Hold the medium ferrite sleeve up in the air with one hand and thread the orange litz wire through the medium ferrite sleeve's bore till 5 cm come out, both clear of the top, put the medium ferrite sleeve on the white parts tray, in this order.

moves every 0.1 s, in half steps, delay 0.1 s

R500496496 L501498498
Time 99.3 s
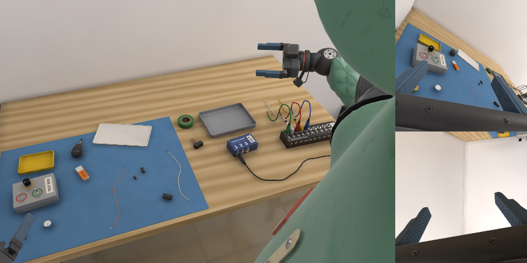C543 R551646491401507516486523404110e659669372 L393679358505514599590456502110e494704242

R494498491502500497500 L509498505497500501500
R483502485506500494460 L519502519495502504460
R470506477512498488460 L535506538489502507460
R454510467515496483460 L551510555482502510460
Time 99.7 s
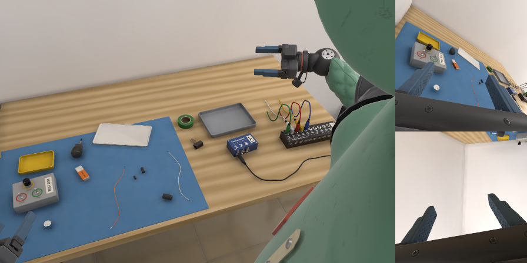C543 R547647488402511515488528405070e660668372 L397680363506519598591459503070e495704243

R445512459518496478460 L561512565479504515464
R440514456519496477472 L564514567479506515500
R438514452520494475500 L566514569477506514500
R438514452520494475500 L567516571476506513500
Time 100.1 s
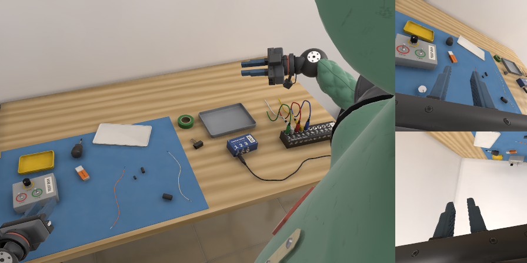C543 R534651480404525515498543410022e665662376 L410683378506536593595469505034e496704248

R438514455519494477500 L565516570477506514500
R437516454519492477500 L568516570477508514500
R441516455517490475500 L566518569478508512500
R441514455517490475500 L566518569477508511500
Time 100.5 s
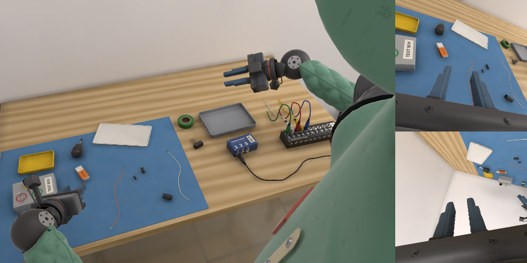C543 R521655471409540514511554417022e668654385 L424688394506551585598480505034e497703257

R439516453517488475500e496462568 L566518569477508511500
R439516453517488475500e487466572 L566520569477510511500e471488543
R439516453517488475500e478472571 L564520567478510512500e454486537
R439516453517486475500e469476573 L564524565477510511500e444484538
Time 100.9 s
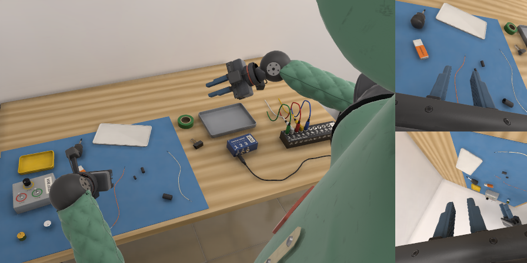C543 R508660461417554513529561426022e665648399 L438693410506566575599490501034e493701266

R439518453516486477500e463476576 L564526565478512510500e439480542
R442520453515484476500e457476577 L564530565478512510500e435474549
R446518455514484478500e452478574 L561536558478512510500e447472552
R446516458514486478500 L556544553479512508500e460472558
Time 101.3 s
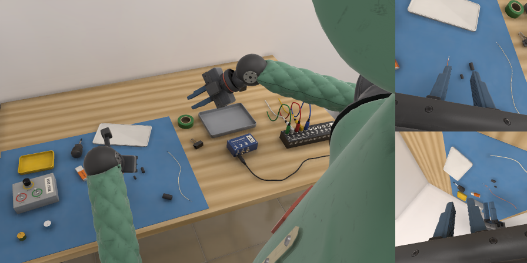C543 R495665452426566511547563438022e656643414 L452701424506579561600497494034e480696275

R458512465511488481500 L543544541482510506500e467476550
R469506474508490486500 L528536527487508506500e478480540
R483502482504494493500 L514522511492506505500
R493498489 L508506502497502501500
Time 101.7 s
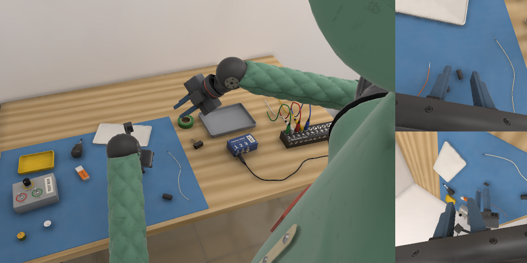C543 R488667447432573511557561445022e649641423 L458709431506585553599500488034e476693281

hold
hold
hold
hold
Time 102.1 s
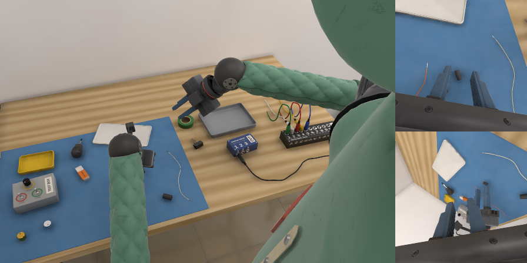C543 R487667446433573511557561446022e648641424 L459709431506585552599500488034e476692282

L499498497
hold
R501494494 L500494496
hold
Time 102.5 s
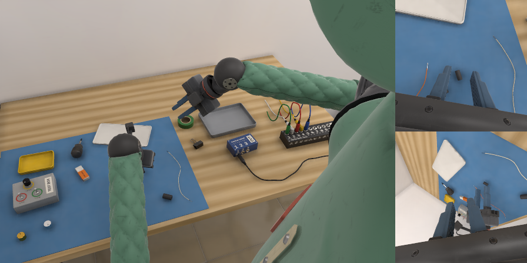C543 R487667446433573511557561445022e648641424 L458709431506585552599500488034e476693282

L500496496
hold
R501496498
L501498498
L503506499500496500500e491496506
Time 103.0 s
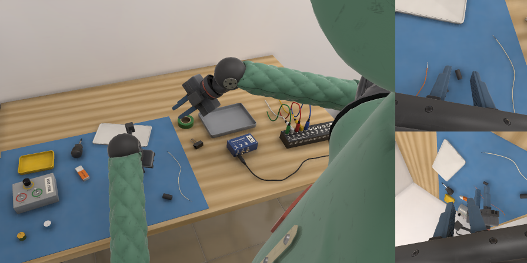C543 R487667446433573511557561445022e648641424 L458709431506585552599500488034e476693281

L502516501500492500494e490496505
R500496496 L500524500500488500500e500498504
L500526500500488500500
L501520498
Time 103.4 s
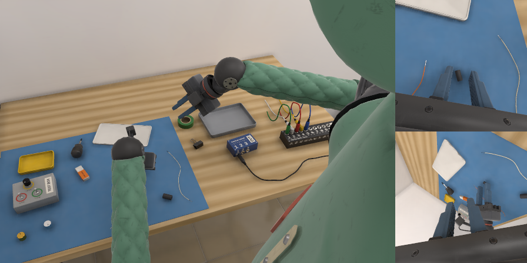C543 R487667446433573511557561445022e648641424 L459715432503585552600500495028e476693281

L501512498
L499504497
hold
hold
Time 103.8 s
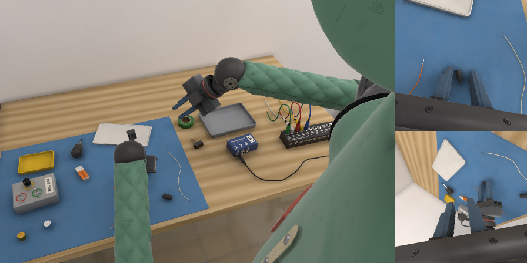C543 R487667446433573511557561445022e648641424 L459717432502585552600500496028e477693280

hold
hold
hold
L501496498
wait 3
L501498498
L501502498
L502504497
L500502496500500500472
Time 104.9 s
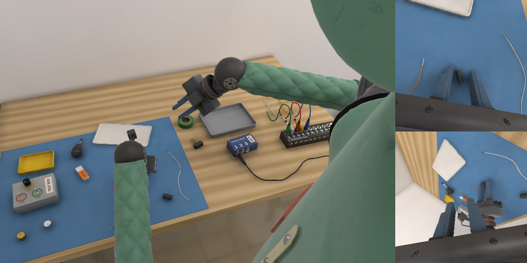C543 R487667446433573511557561445022e648641424 L459717432502585552600500496028e477693280

hold
hold
L501500498
L501498498
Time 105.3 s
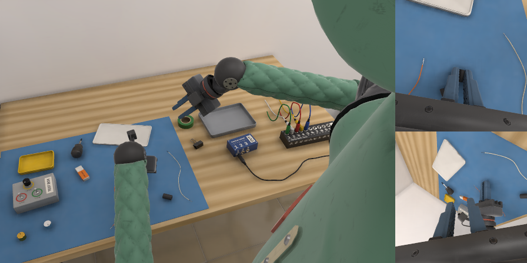C543 R487667446433573511557561445022e648641424 L459717432502585552600500496009e477693280

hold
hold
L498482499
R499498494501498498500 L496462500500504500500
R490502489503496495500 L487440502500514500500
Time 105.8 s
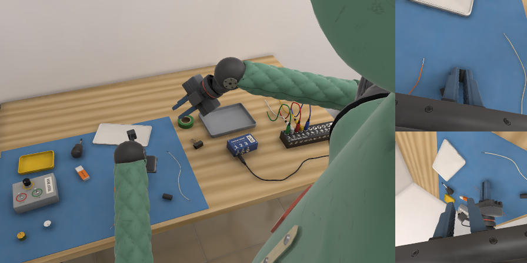C543 R487667446433573511558561446022e648641424 L458715432502585552600500496009e477693281

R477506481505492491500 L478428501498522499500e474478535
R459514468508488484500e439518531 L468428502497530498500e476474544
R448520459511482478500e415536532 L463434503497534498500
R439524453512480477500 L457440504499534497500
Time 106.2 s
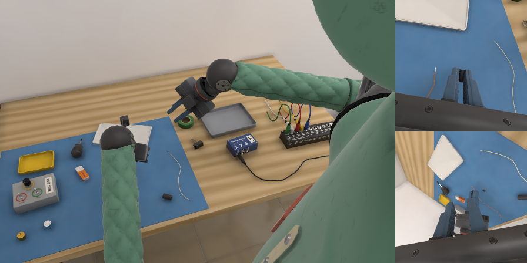C543 R481670441439579509567558453022e636645430 L453701433512586549597499478009e470688287

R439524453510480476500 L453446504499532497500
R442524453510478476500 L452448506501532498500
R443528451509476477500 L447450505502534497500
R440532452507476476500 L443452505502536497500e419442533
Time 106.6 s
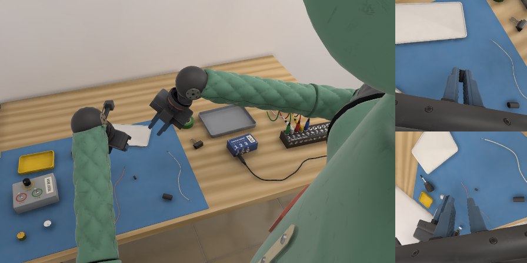C543 R468676432452588507582548469022e615653435 L442690435525586545589498455009e456680293

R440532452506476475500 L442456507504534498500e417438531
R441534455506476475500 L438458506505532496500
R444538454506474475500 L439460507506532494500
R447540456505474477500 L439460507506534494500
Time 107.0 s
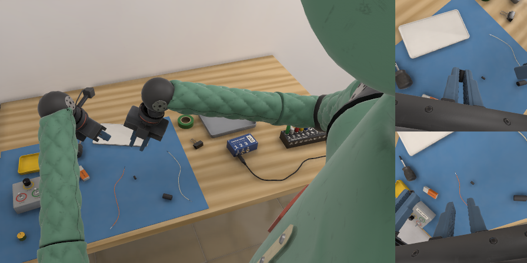C543 R454685423468595505594532487022e592659435 L429682437538584539574497433009e442669299

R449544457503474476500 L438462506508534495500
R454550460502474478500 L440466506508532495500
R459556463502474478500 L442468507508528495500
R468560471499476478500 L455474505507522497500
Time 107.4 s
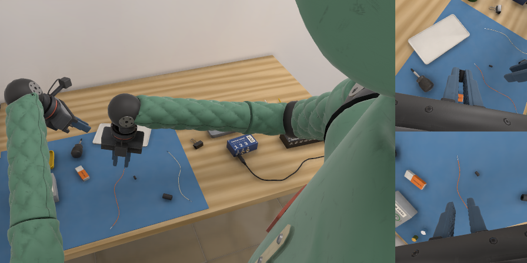C543 R444696414484599502599516507022e573664433 L416675439551580532556498417009e433656306

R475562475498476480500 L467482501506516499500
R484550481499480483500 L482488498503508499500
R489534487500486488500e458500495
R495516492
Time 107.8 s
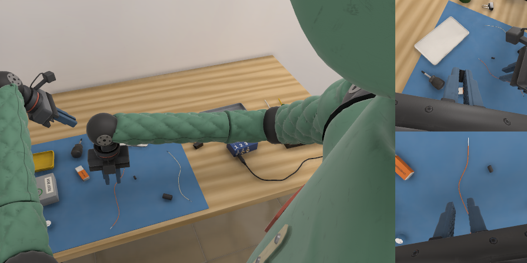C543 R438708410499600500597501523022e563665431 L409672440555578529547500412009e430651309

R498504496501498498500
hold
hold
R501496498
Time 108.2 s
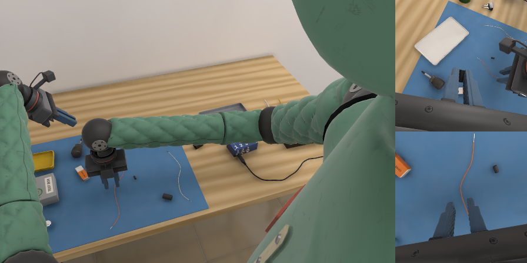C543 R438710409500600500597500525022e562665431 L410672439555578529547500412009e430652309

hold
R501498498500500500493
R501506498
R503516499
R503524499
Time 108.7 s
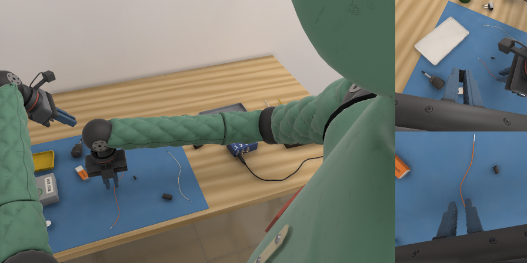C543 R438712409500600500597500525015e562665431 L410672439555578529547500412009e430652309

R502528501
R503522499
R501514498
hold
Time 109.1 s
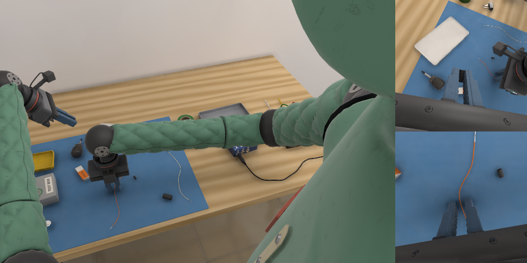C543 R438717410500600500597500525015e563666430 L410672439555578529547500412009e430652309

R501500498
hold
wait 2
R501500498
R499504497
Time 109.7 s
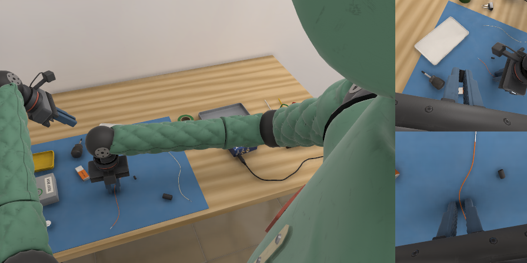C543 R438718410500600500597500525015e563667429 L410672439555578529547500412009e430652309

R500506496
R500504496500500500486
hold
R502502497
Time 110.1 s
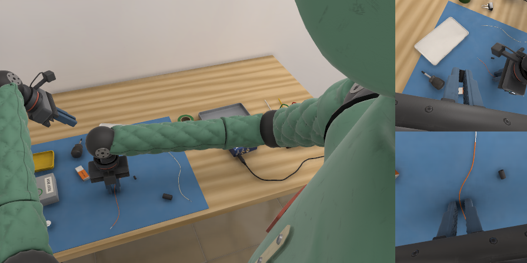C543 R438718410500600500597500525005e563667429 L410672439555578529547500412009e430651309

hold
R501500498
hold
hold
R501484498
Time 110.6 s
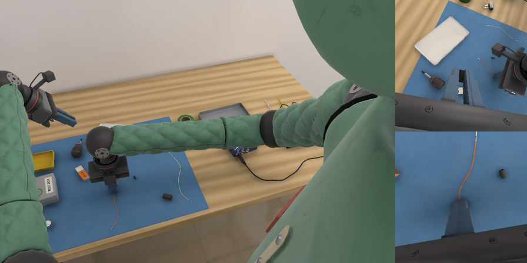C543 R438718410500600500597500525000e563667429 L410672439555578529547500412009e430651309

R503466499
R501444503
R501426506
R501420510500490504500
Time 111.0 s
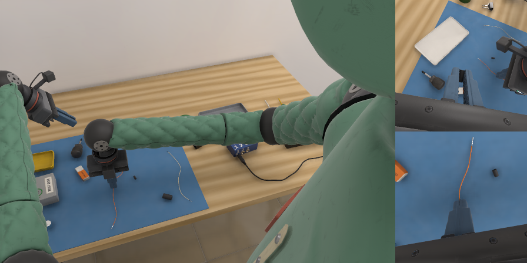C543 R439708411500600500597500525000e563664432 L410672440555578529547500412009e430652309

R501422514499478509500
R500436519501470510500
R498450518501466510500
R499460513501466510500
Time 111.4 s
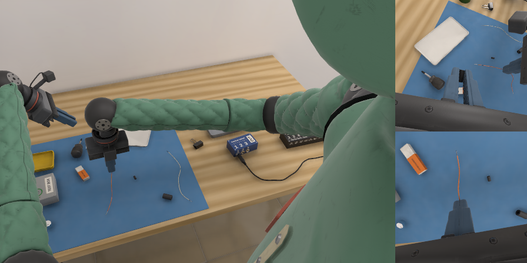C543 R438695415493600499589507544000e565658438 L410672439555578529547500412009e430652309

R499466513502468513500e512470526
R500466516502466513500e515470526
R500466519504466512500
R500468519504468512500
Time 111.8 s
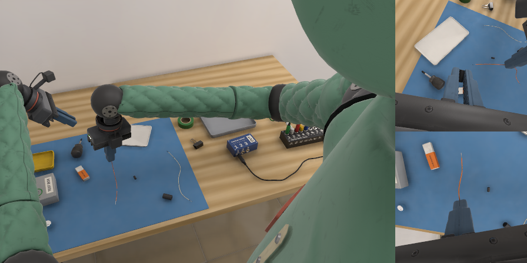C543 R438688419484599498575513565000e569651443 L410672439555578529547500412009e430652309

R500470519504468512500
R501470522506468513500
R500472523506466513500
R501472524506466513500
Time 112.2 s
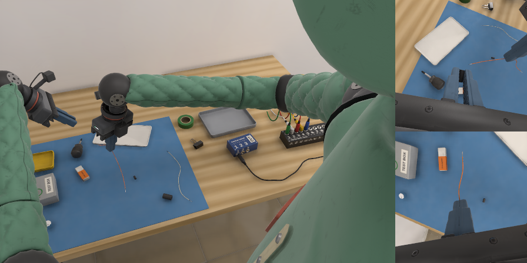C543 R438682424476597497555516582000e575646447 L410672439555578529547500412009e430652309

R500472526509468512500
R500474526509468512500
R500476526509468512500
R501478529511468513500
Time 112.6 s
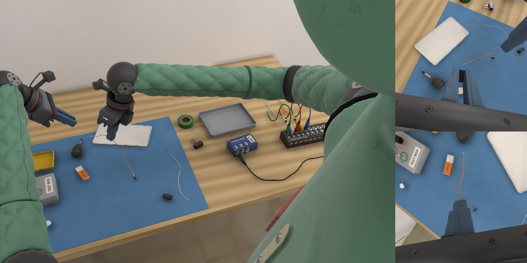C543 R438677431468595496532515594000e580640451 L410672439555578529547500412009e430652309

R501478529511470513500
R501480529511468513500
R501482529511470513500
R502482532513470513500
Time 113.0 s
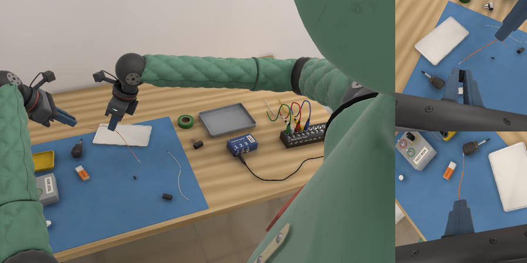C543 R438674437459591495507509599000e586635453 L410672439555578529547500412009e430652309

R502482532515470514500
R500482531515470514500
R502484532515470514500
R503486530515470514500
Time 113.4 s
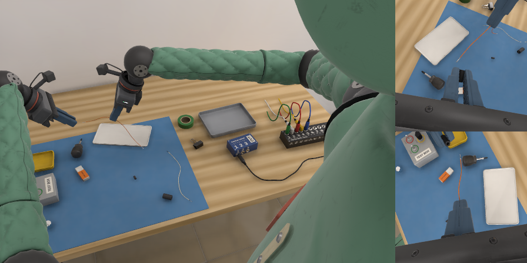C543 R438671445452587494484498599000e591631455 L410672439555578529547500412009e430652308

R503488533515470514500
R502488532515474514500
R500488526516476512500
R502490520513480510500
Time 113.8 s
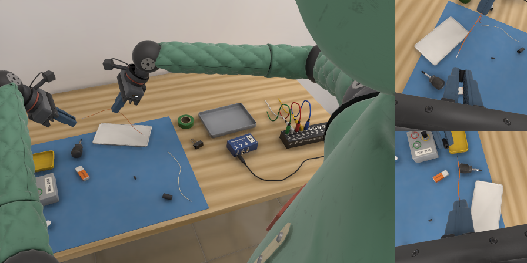C543 R438669452444583493465484592000e596627456 L410672439555578529547500412009e430652308

R502492513507486507500
R501494506505494503500
hold
hold
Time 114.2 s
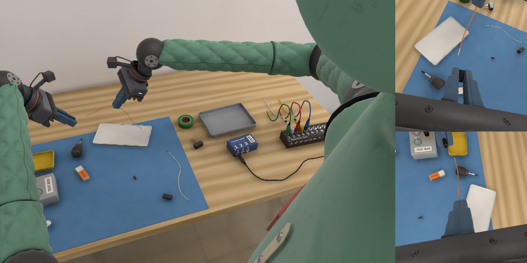C543 R439668454442581493460480589000e597626457 L410672439555578529547500412009e430652308

hold
hold
L503498502
L506498509499500502500
L511498513499500506500
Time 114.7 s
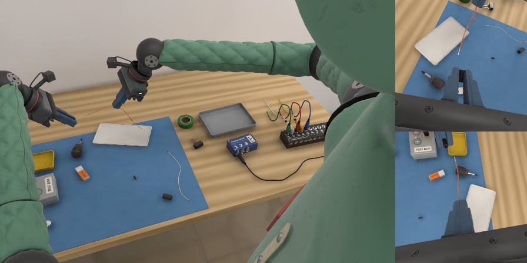C543 R439668454442581493460480589000e597626457 L410672440555579529547500412009e430651310

L514498516498500508500
L515498514497500505500
L511496509498500503500
L506494501
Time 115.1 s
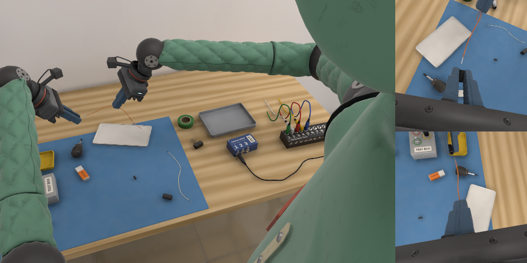C543 R439668454442581493460480589000e597626457 L412673444552581527547499412009e431649312

hold
hold
hold
hold
hold
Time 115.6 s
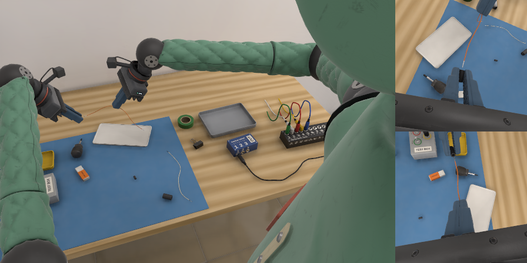C543 R438668454442581493460480589000e597626457 L413673444551582527547500412009e431649312

L503496499
L504494500
hold
L504496498
L507496500
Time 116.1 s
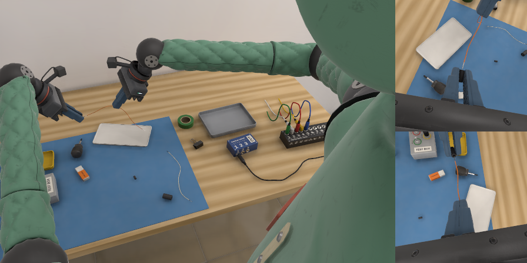C543 R439668454442581493460480589000e597626457 L413672445551582527547500412009e431649313

L509494501
R496498495
R493498493
R494498494
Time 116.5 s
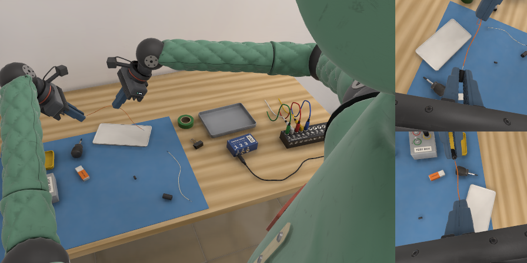C543 R438668454442581493460480589000e596627456 L414672445551582527547500412009e432649313

hold
L502496497
hold
hold
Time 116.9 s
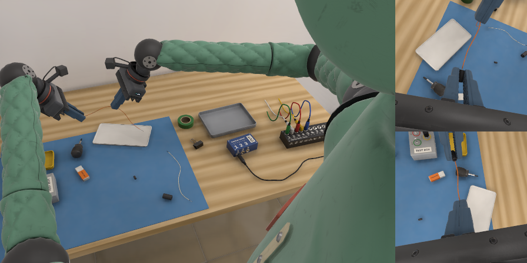C543 R437669454442581493460480589000e596627456 L414672445551582527547500412009e432649313

hold
hold
hold
hold
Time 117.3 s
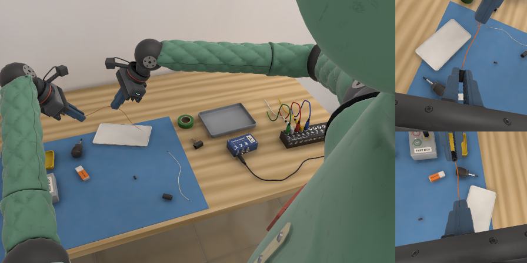C543 R437668454442581493460480589000e596627456 L415672445551582527547500412009e432649313

hold
hold
R498496496
R493498493
R487500490
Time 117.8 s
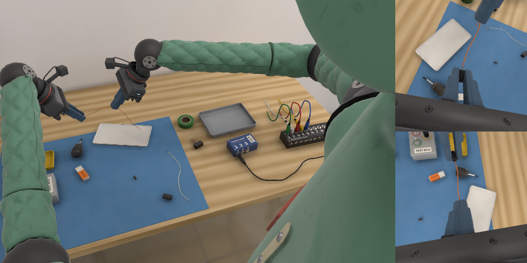C543 R437668454442581493460480589000e595627456 L415672445551582527547500412009e432649313

R484500488
R481500489
R481500489
R481502489
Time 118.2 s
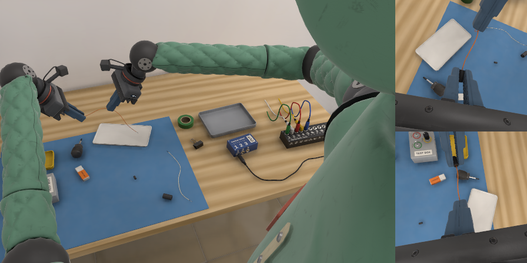C543 R433669452442581493460480589000e591630456 L415672445551582527547500412009e432649313

R480502490
R481504493
R481504493
R481506493
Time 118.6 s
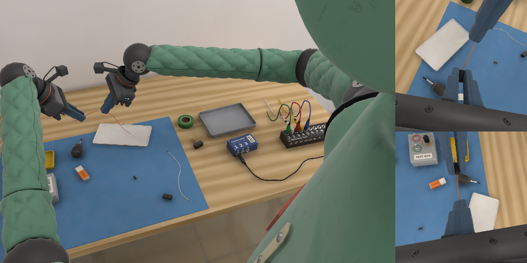C543 R429671450443582493460480589000e586632455 L415672445551582527547500412009e432649313

R481506493
R481506493
R481504493
R481502493
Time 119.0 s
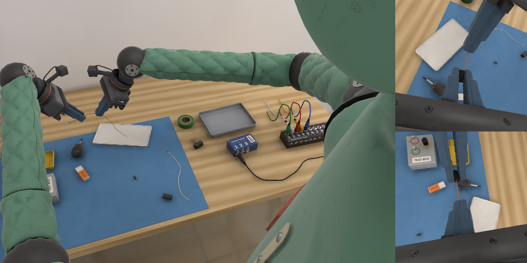C543 R424673450442581493460480589000e582634454 L415672445551582527547500412009e432649313

R484502492
R488500493
R491496495
hold
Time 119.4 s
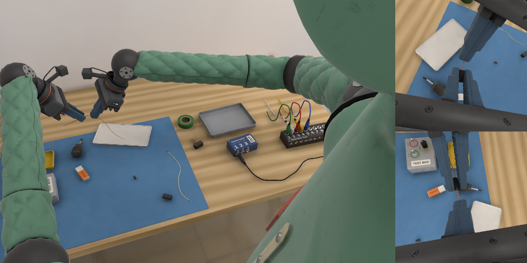C543 R421674449442581493460480589000e579636454 L415672445551582527547500412009e432649313

R499496497
hold
hold
hold
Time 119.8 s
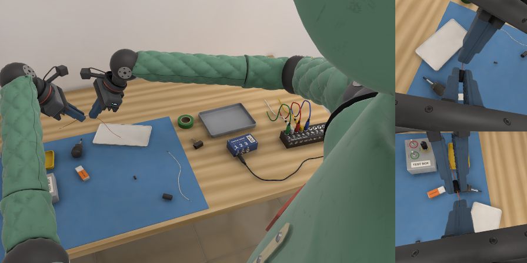C543 R420674449442581493460480589000e579636453 L415672445551582527547500412009e432649313

hold
hold
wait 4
R506496509500494500500 L507496507499496502500
R515498521499488502500 L515496518499490502500
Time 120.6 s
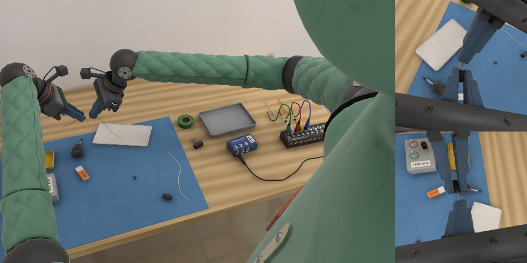C543 R421674449442581493460480589000e579635454 L415672445551582527547500412009e432649314

R524498538498482503500 L527496533499482502500
R529498548498476503500 L536498545499476502500
R534500559499472502500 L539500555500474504500
R537502562499470502500 L542502558500470504500
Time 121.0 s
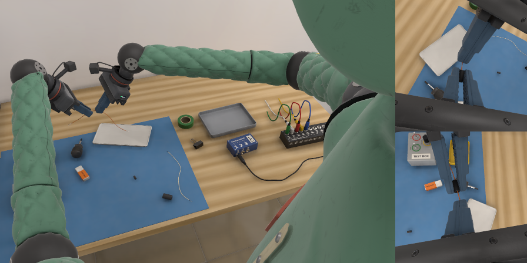C543 R426674458443580483447480583000e584631456 L420672454546583533559499420009e438649318

R537506562499470502500 L542506558501468503500
R536510564500470500500 L541510556502468501500e537486539
R533518558500470500500 L539520552502468501500e535486535
R528528550501470498500 L535528547502468501500e526486530
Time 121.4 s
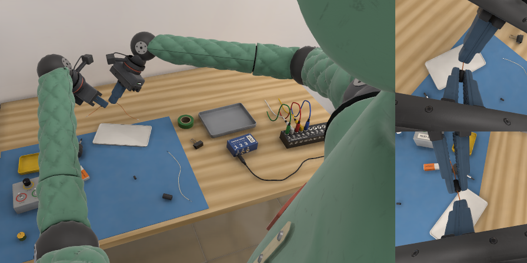C543 R433677473448580470430480569000e585629456 L429675467536584542576500435009e446650324

R523544542503468499500 L529542537503468499500e515492521
R513554532503468499500 L519552526504470498500e519500514
R504564517504470498500 L509564512504470498500e529514506
R499568506505474496500 L503570502504472498500e531518503
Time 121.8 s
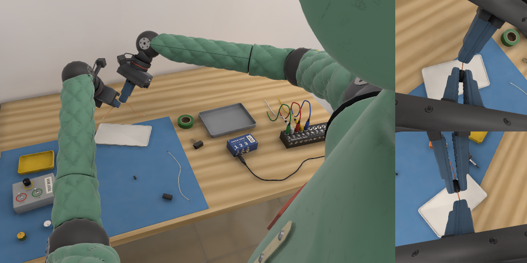C543 R437687482456580459416480550000e578633455 L434686475526583550589500454009e450653323

R496572495504484498500 L501574494503482499500e527514502
R498566492503494499520 L500566488e518502509
R501554491 L500550488e512494512
R500536493 L501534491
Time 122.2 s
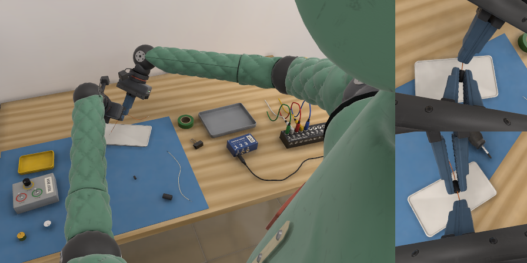C543 R437703481462581456411480541000e572638452 L434701475521582553593500464009e453658321

R500524493 L499524494
R500516496 L500518496
R501512498 L499512497
R503508499 L502510497
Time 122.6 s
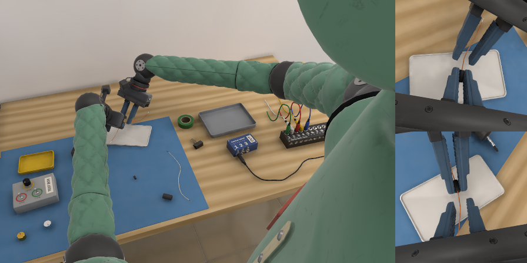C543 R436709481462582456411480541020e571640451 L434707474521582553593500464009e455659321

R510490506 L502510497496500502500e496474526
R517466518 L500510496493500503500e491464530
R530440532 L498508496491500504500e490456536
R538422542 L500510496488498504500e495454542
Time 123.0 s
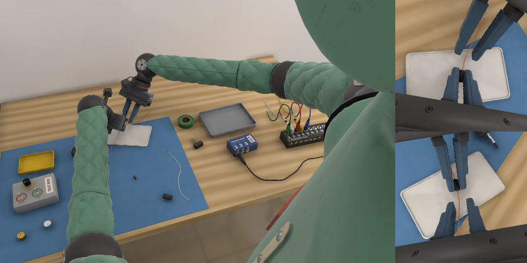C543 R439705484462582456411480541020e574637453 L434711474519584551593500464009e453656322

R544418550 L501512494485498505500e502454546
R541418551 L501512494485500505500e508454547
R535436543 L500510496487500506500e510454546
R524456526 L499508494490500505500e507454542
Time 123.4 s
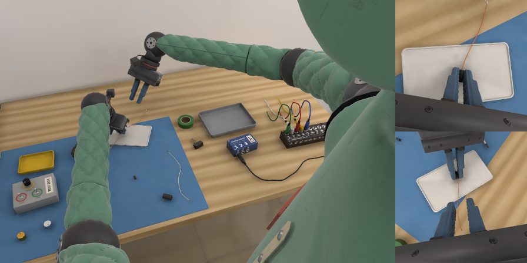C543 R447691494462582457411480541020e579630456 L434714474516589543594499465009e452652326

R513476513 Le507462535
R503488502
hold
hold
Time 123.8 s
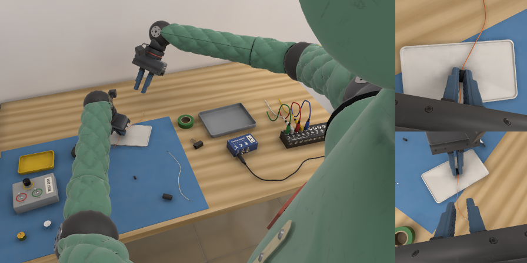C543 R450685498462582456411480541020e581628458 L434715474514591538594500465009e451649328

hold
L502500497
L502504497
L500506496
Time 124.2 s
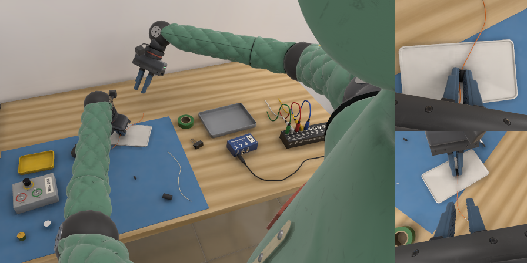C543 R450685498462582457411480541020e581628458 L434716474514591539594500465009e451649328

R502496497 L500506496e508470529
R500496496 L501494494e510478525
hold
hold
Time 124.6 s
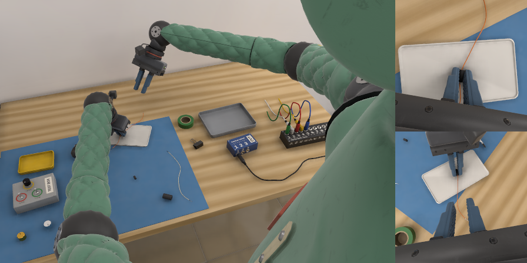C543 R450686497462582456411480541020e581628458 L434716474515591539594500465009e452649328

hold
hold
hold
L499494497500500500521
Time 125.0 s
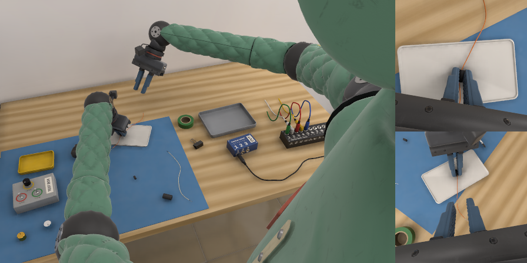C543 R450685497462582456411480541020e581628458 L434716474514591538594500465009e451650328

hold
hold
hold
hold
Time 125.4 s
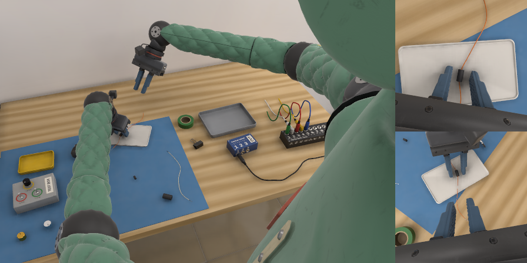C543 R450685497462582456411480541020e581628458 L434716474514591538594500465030e452649328

hold
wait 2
L500488496
L500470493
L500448484
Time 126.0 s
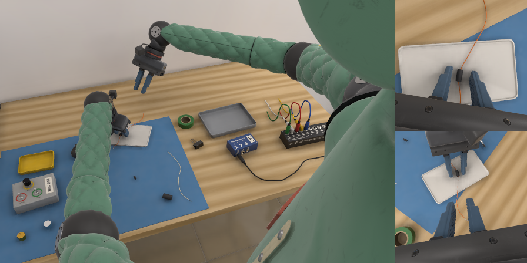C543 R450685497462582456411480541020e581628458 L434715474514591538594500465030e451650327

L500428469
L500420451
L501422433e464522455
L504434420e464526448
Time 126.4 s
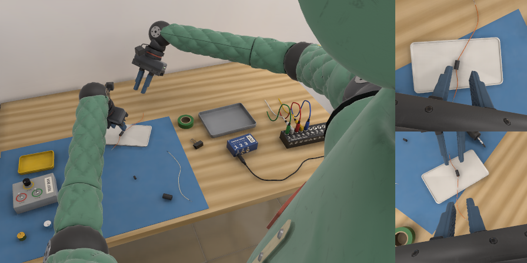C543 R450685497462582456411480541020e581628458 L434700466514591539594500465030e444656316

L501442414e469528443
L501456421e476524450
L503470438e484514465
L502482462
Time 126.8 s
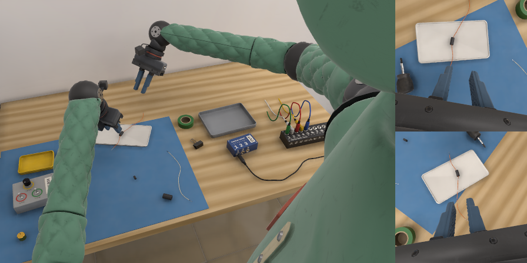C543 R450685497462582457411480541020e581628458 L435690450514591539594501465030e437663302

L502492482
hold
R501496498
L500496496
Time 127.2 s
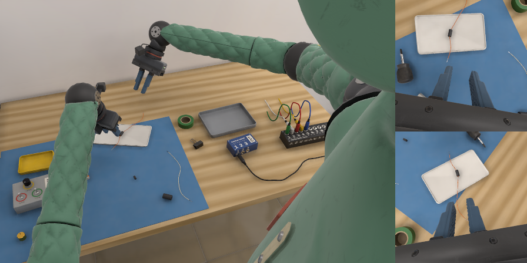C543 R450686497462582456411480541020e581628458 L435689447514591538594500465030e437664301

hold
hold
hold
hold
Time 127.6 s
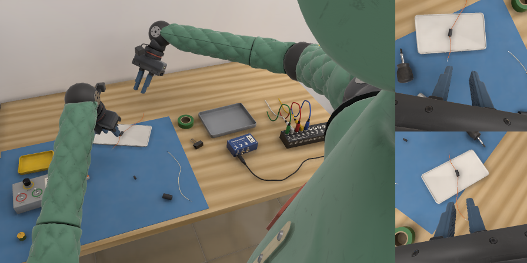C543 R450685497462582457411480541020e581628458 L435689446514591538594500465030e437664301

hold
hold
hold
hold
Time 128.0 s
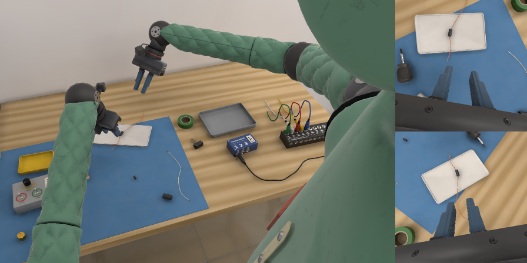C543 R450686497462582456411480541020e581628458 L435689446514591538594500465030e437664301

hold
hold
hold
hold
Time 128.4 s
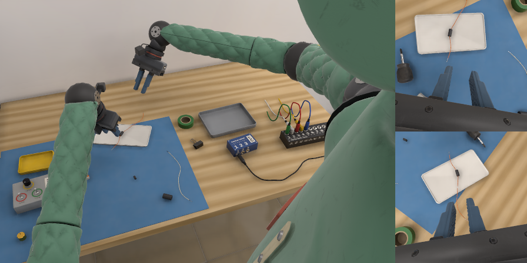C543 R450685497462582456411480541020e581628458 L435689446514591538594500465030e437664301

done
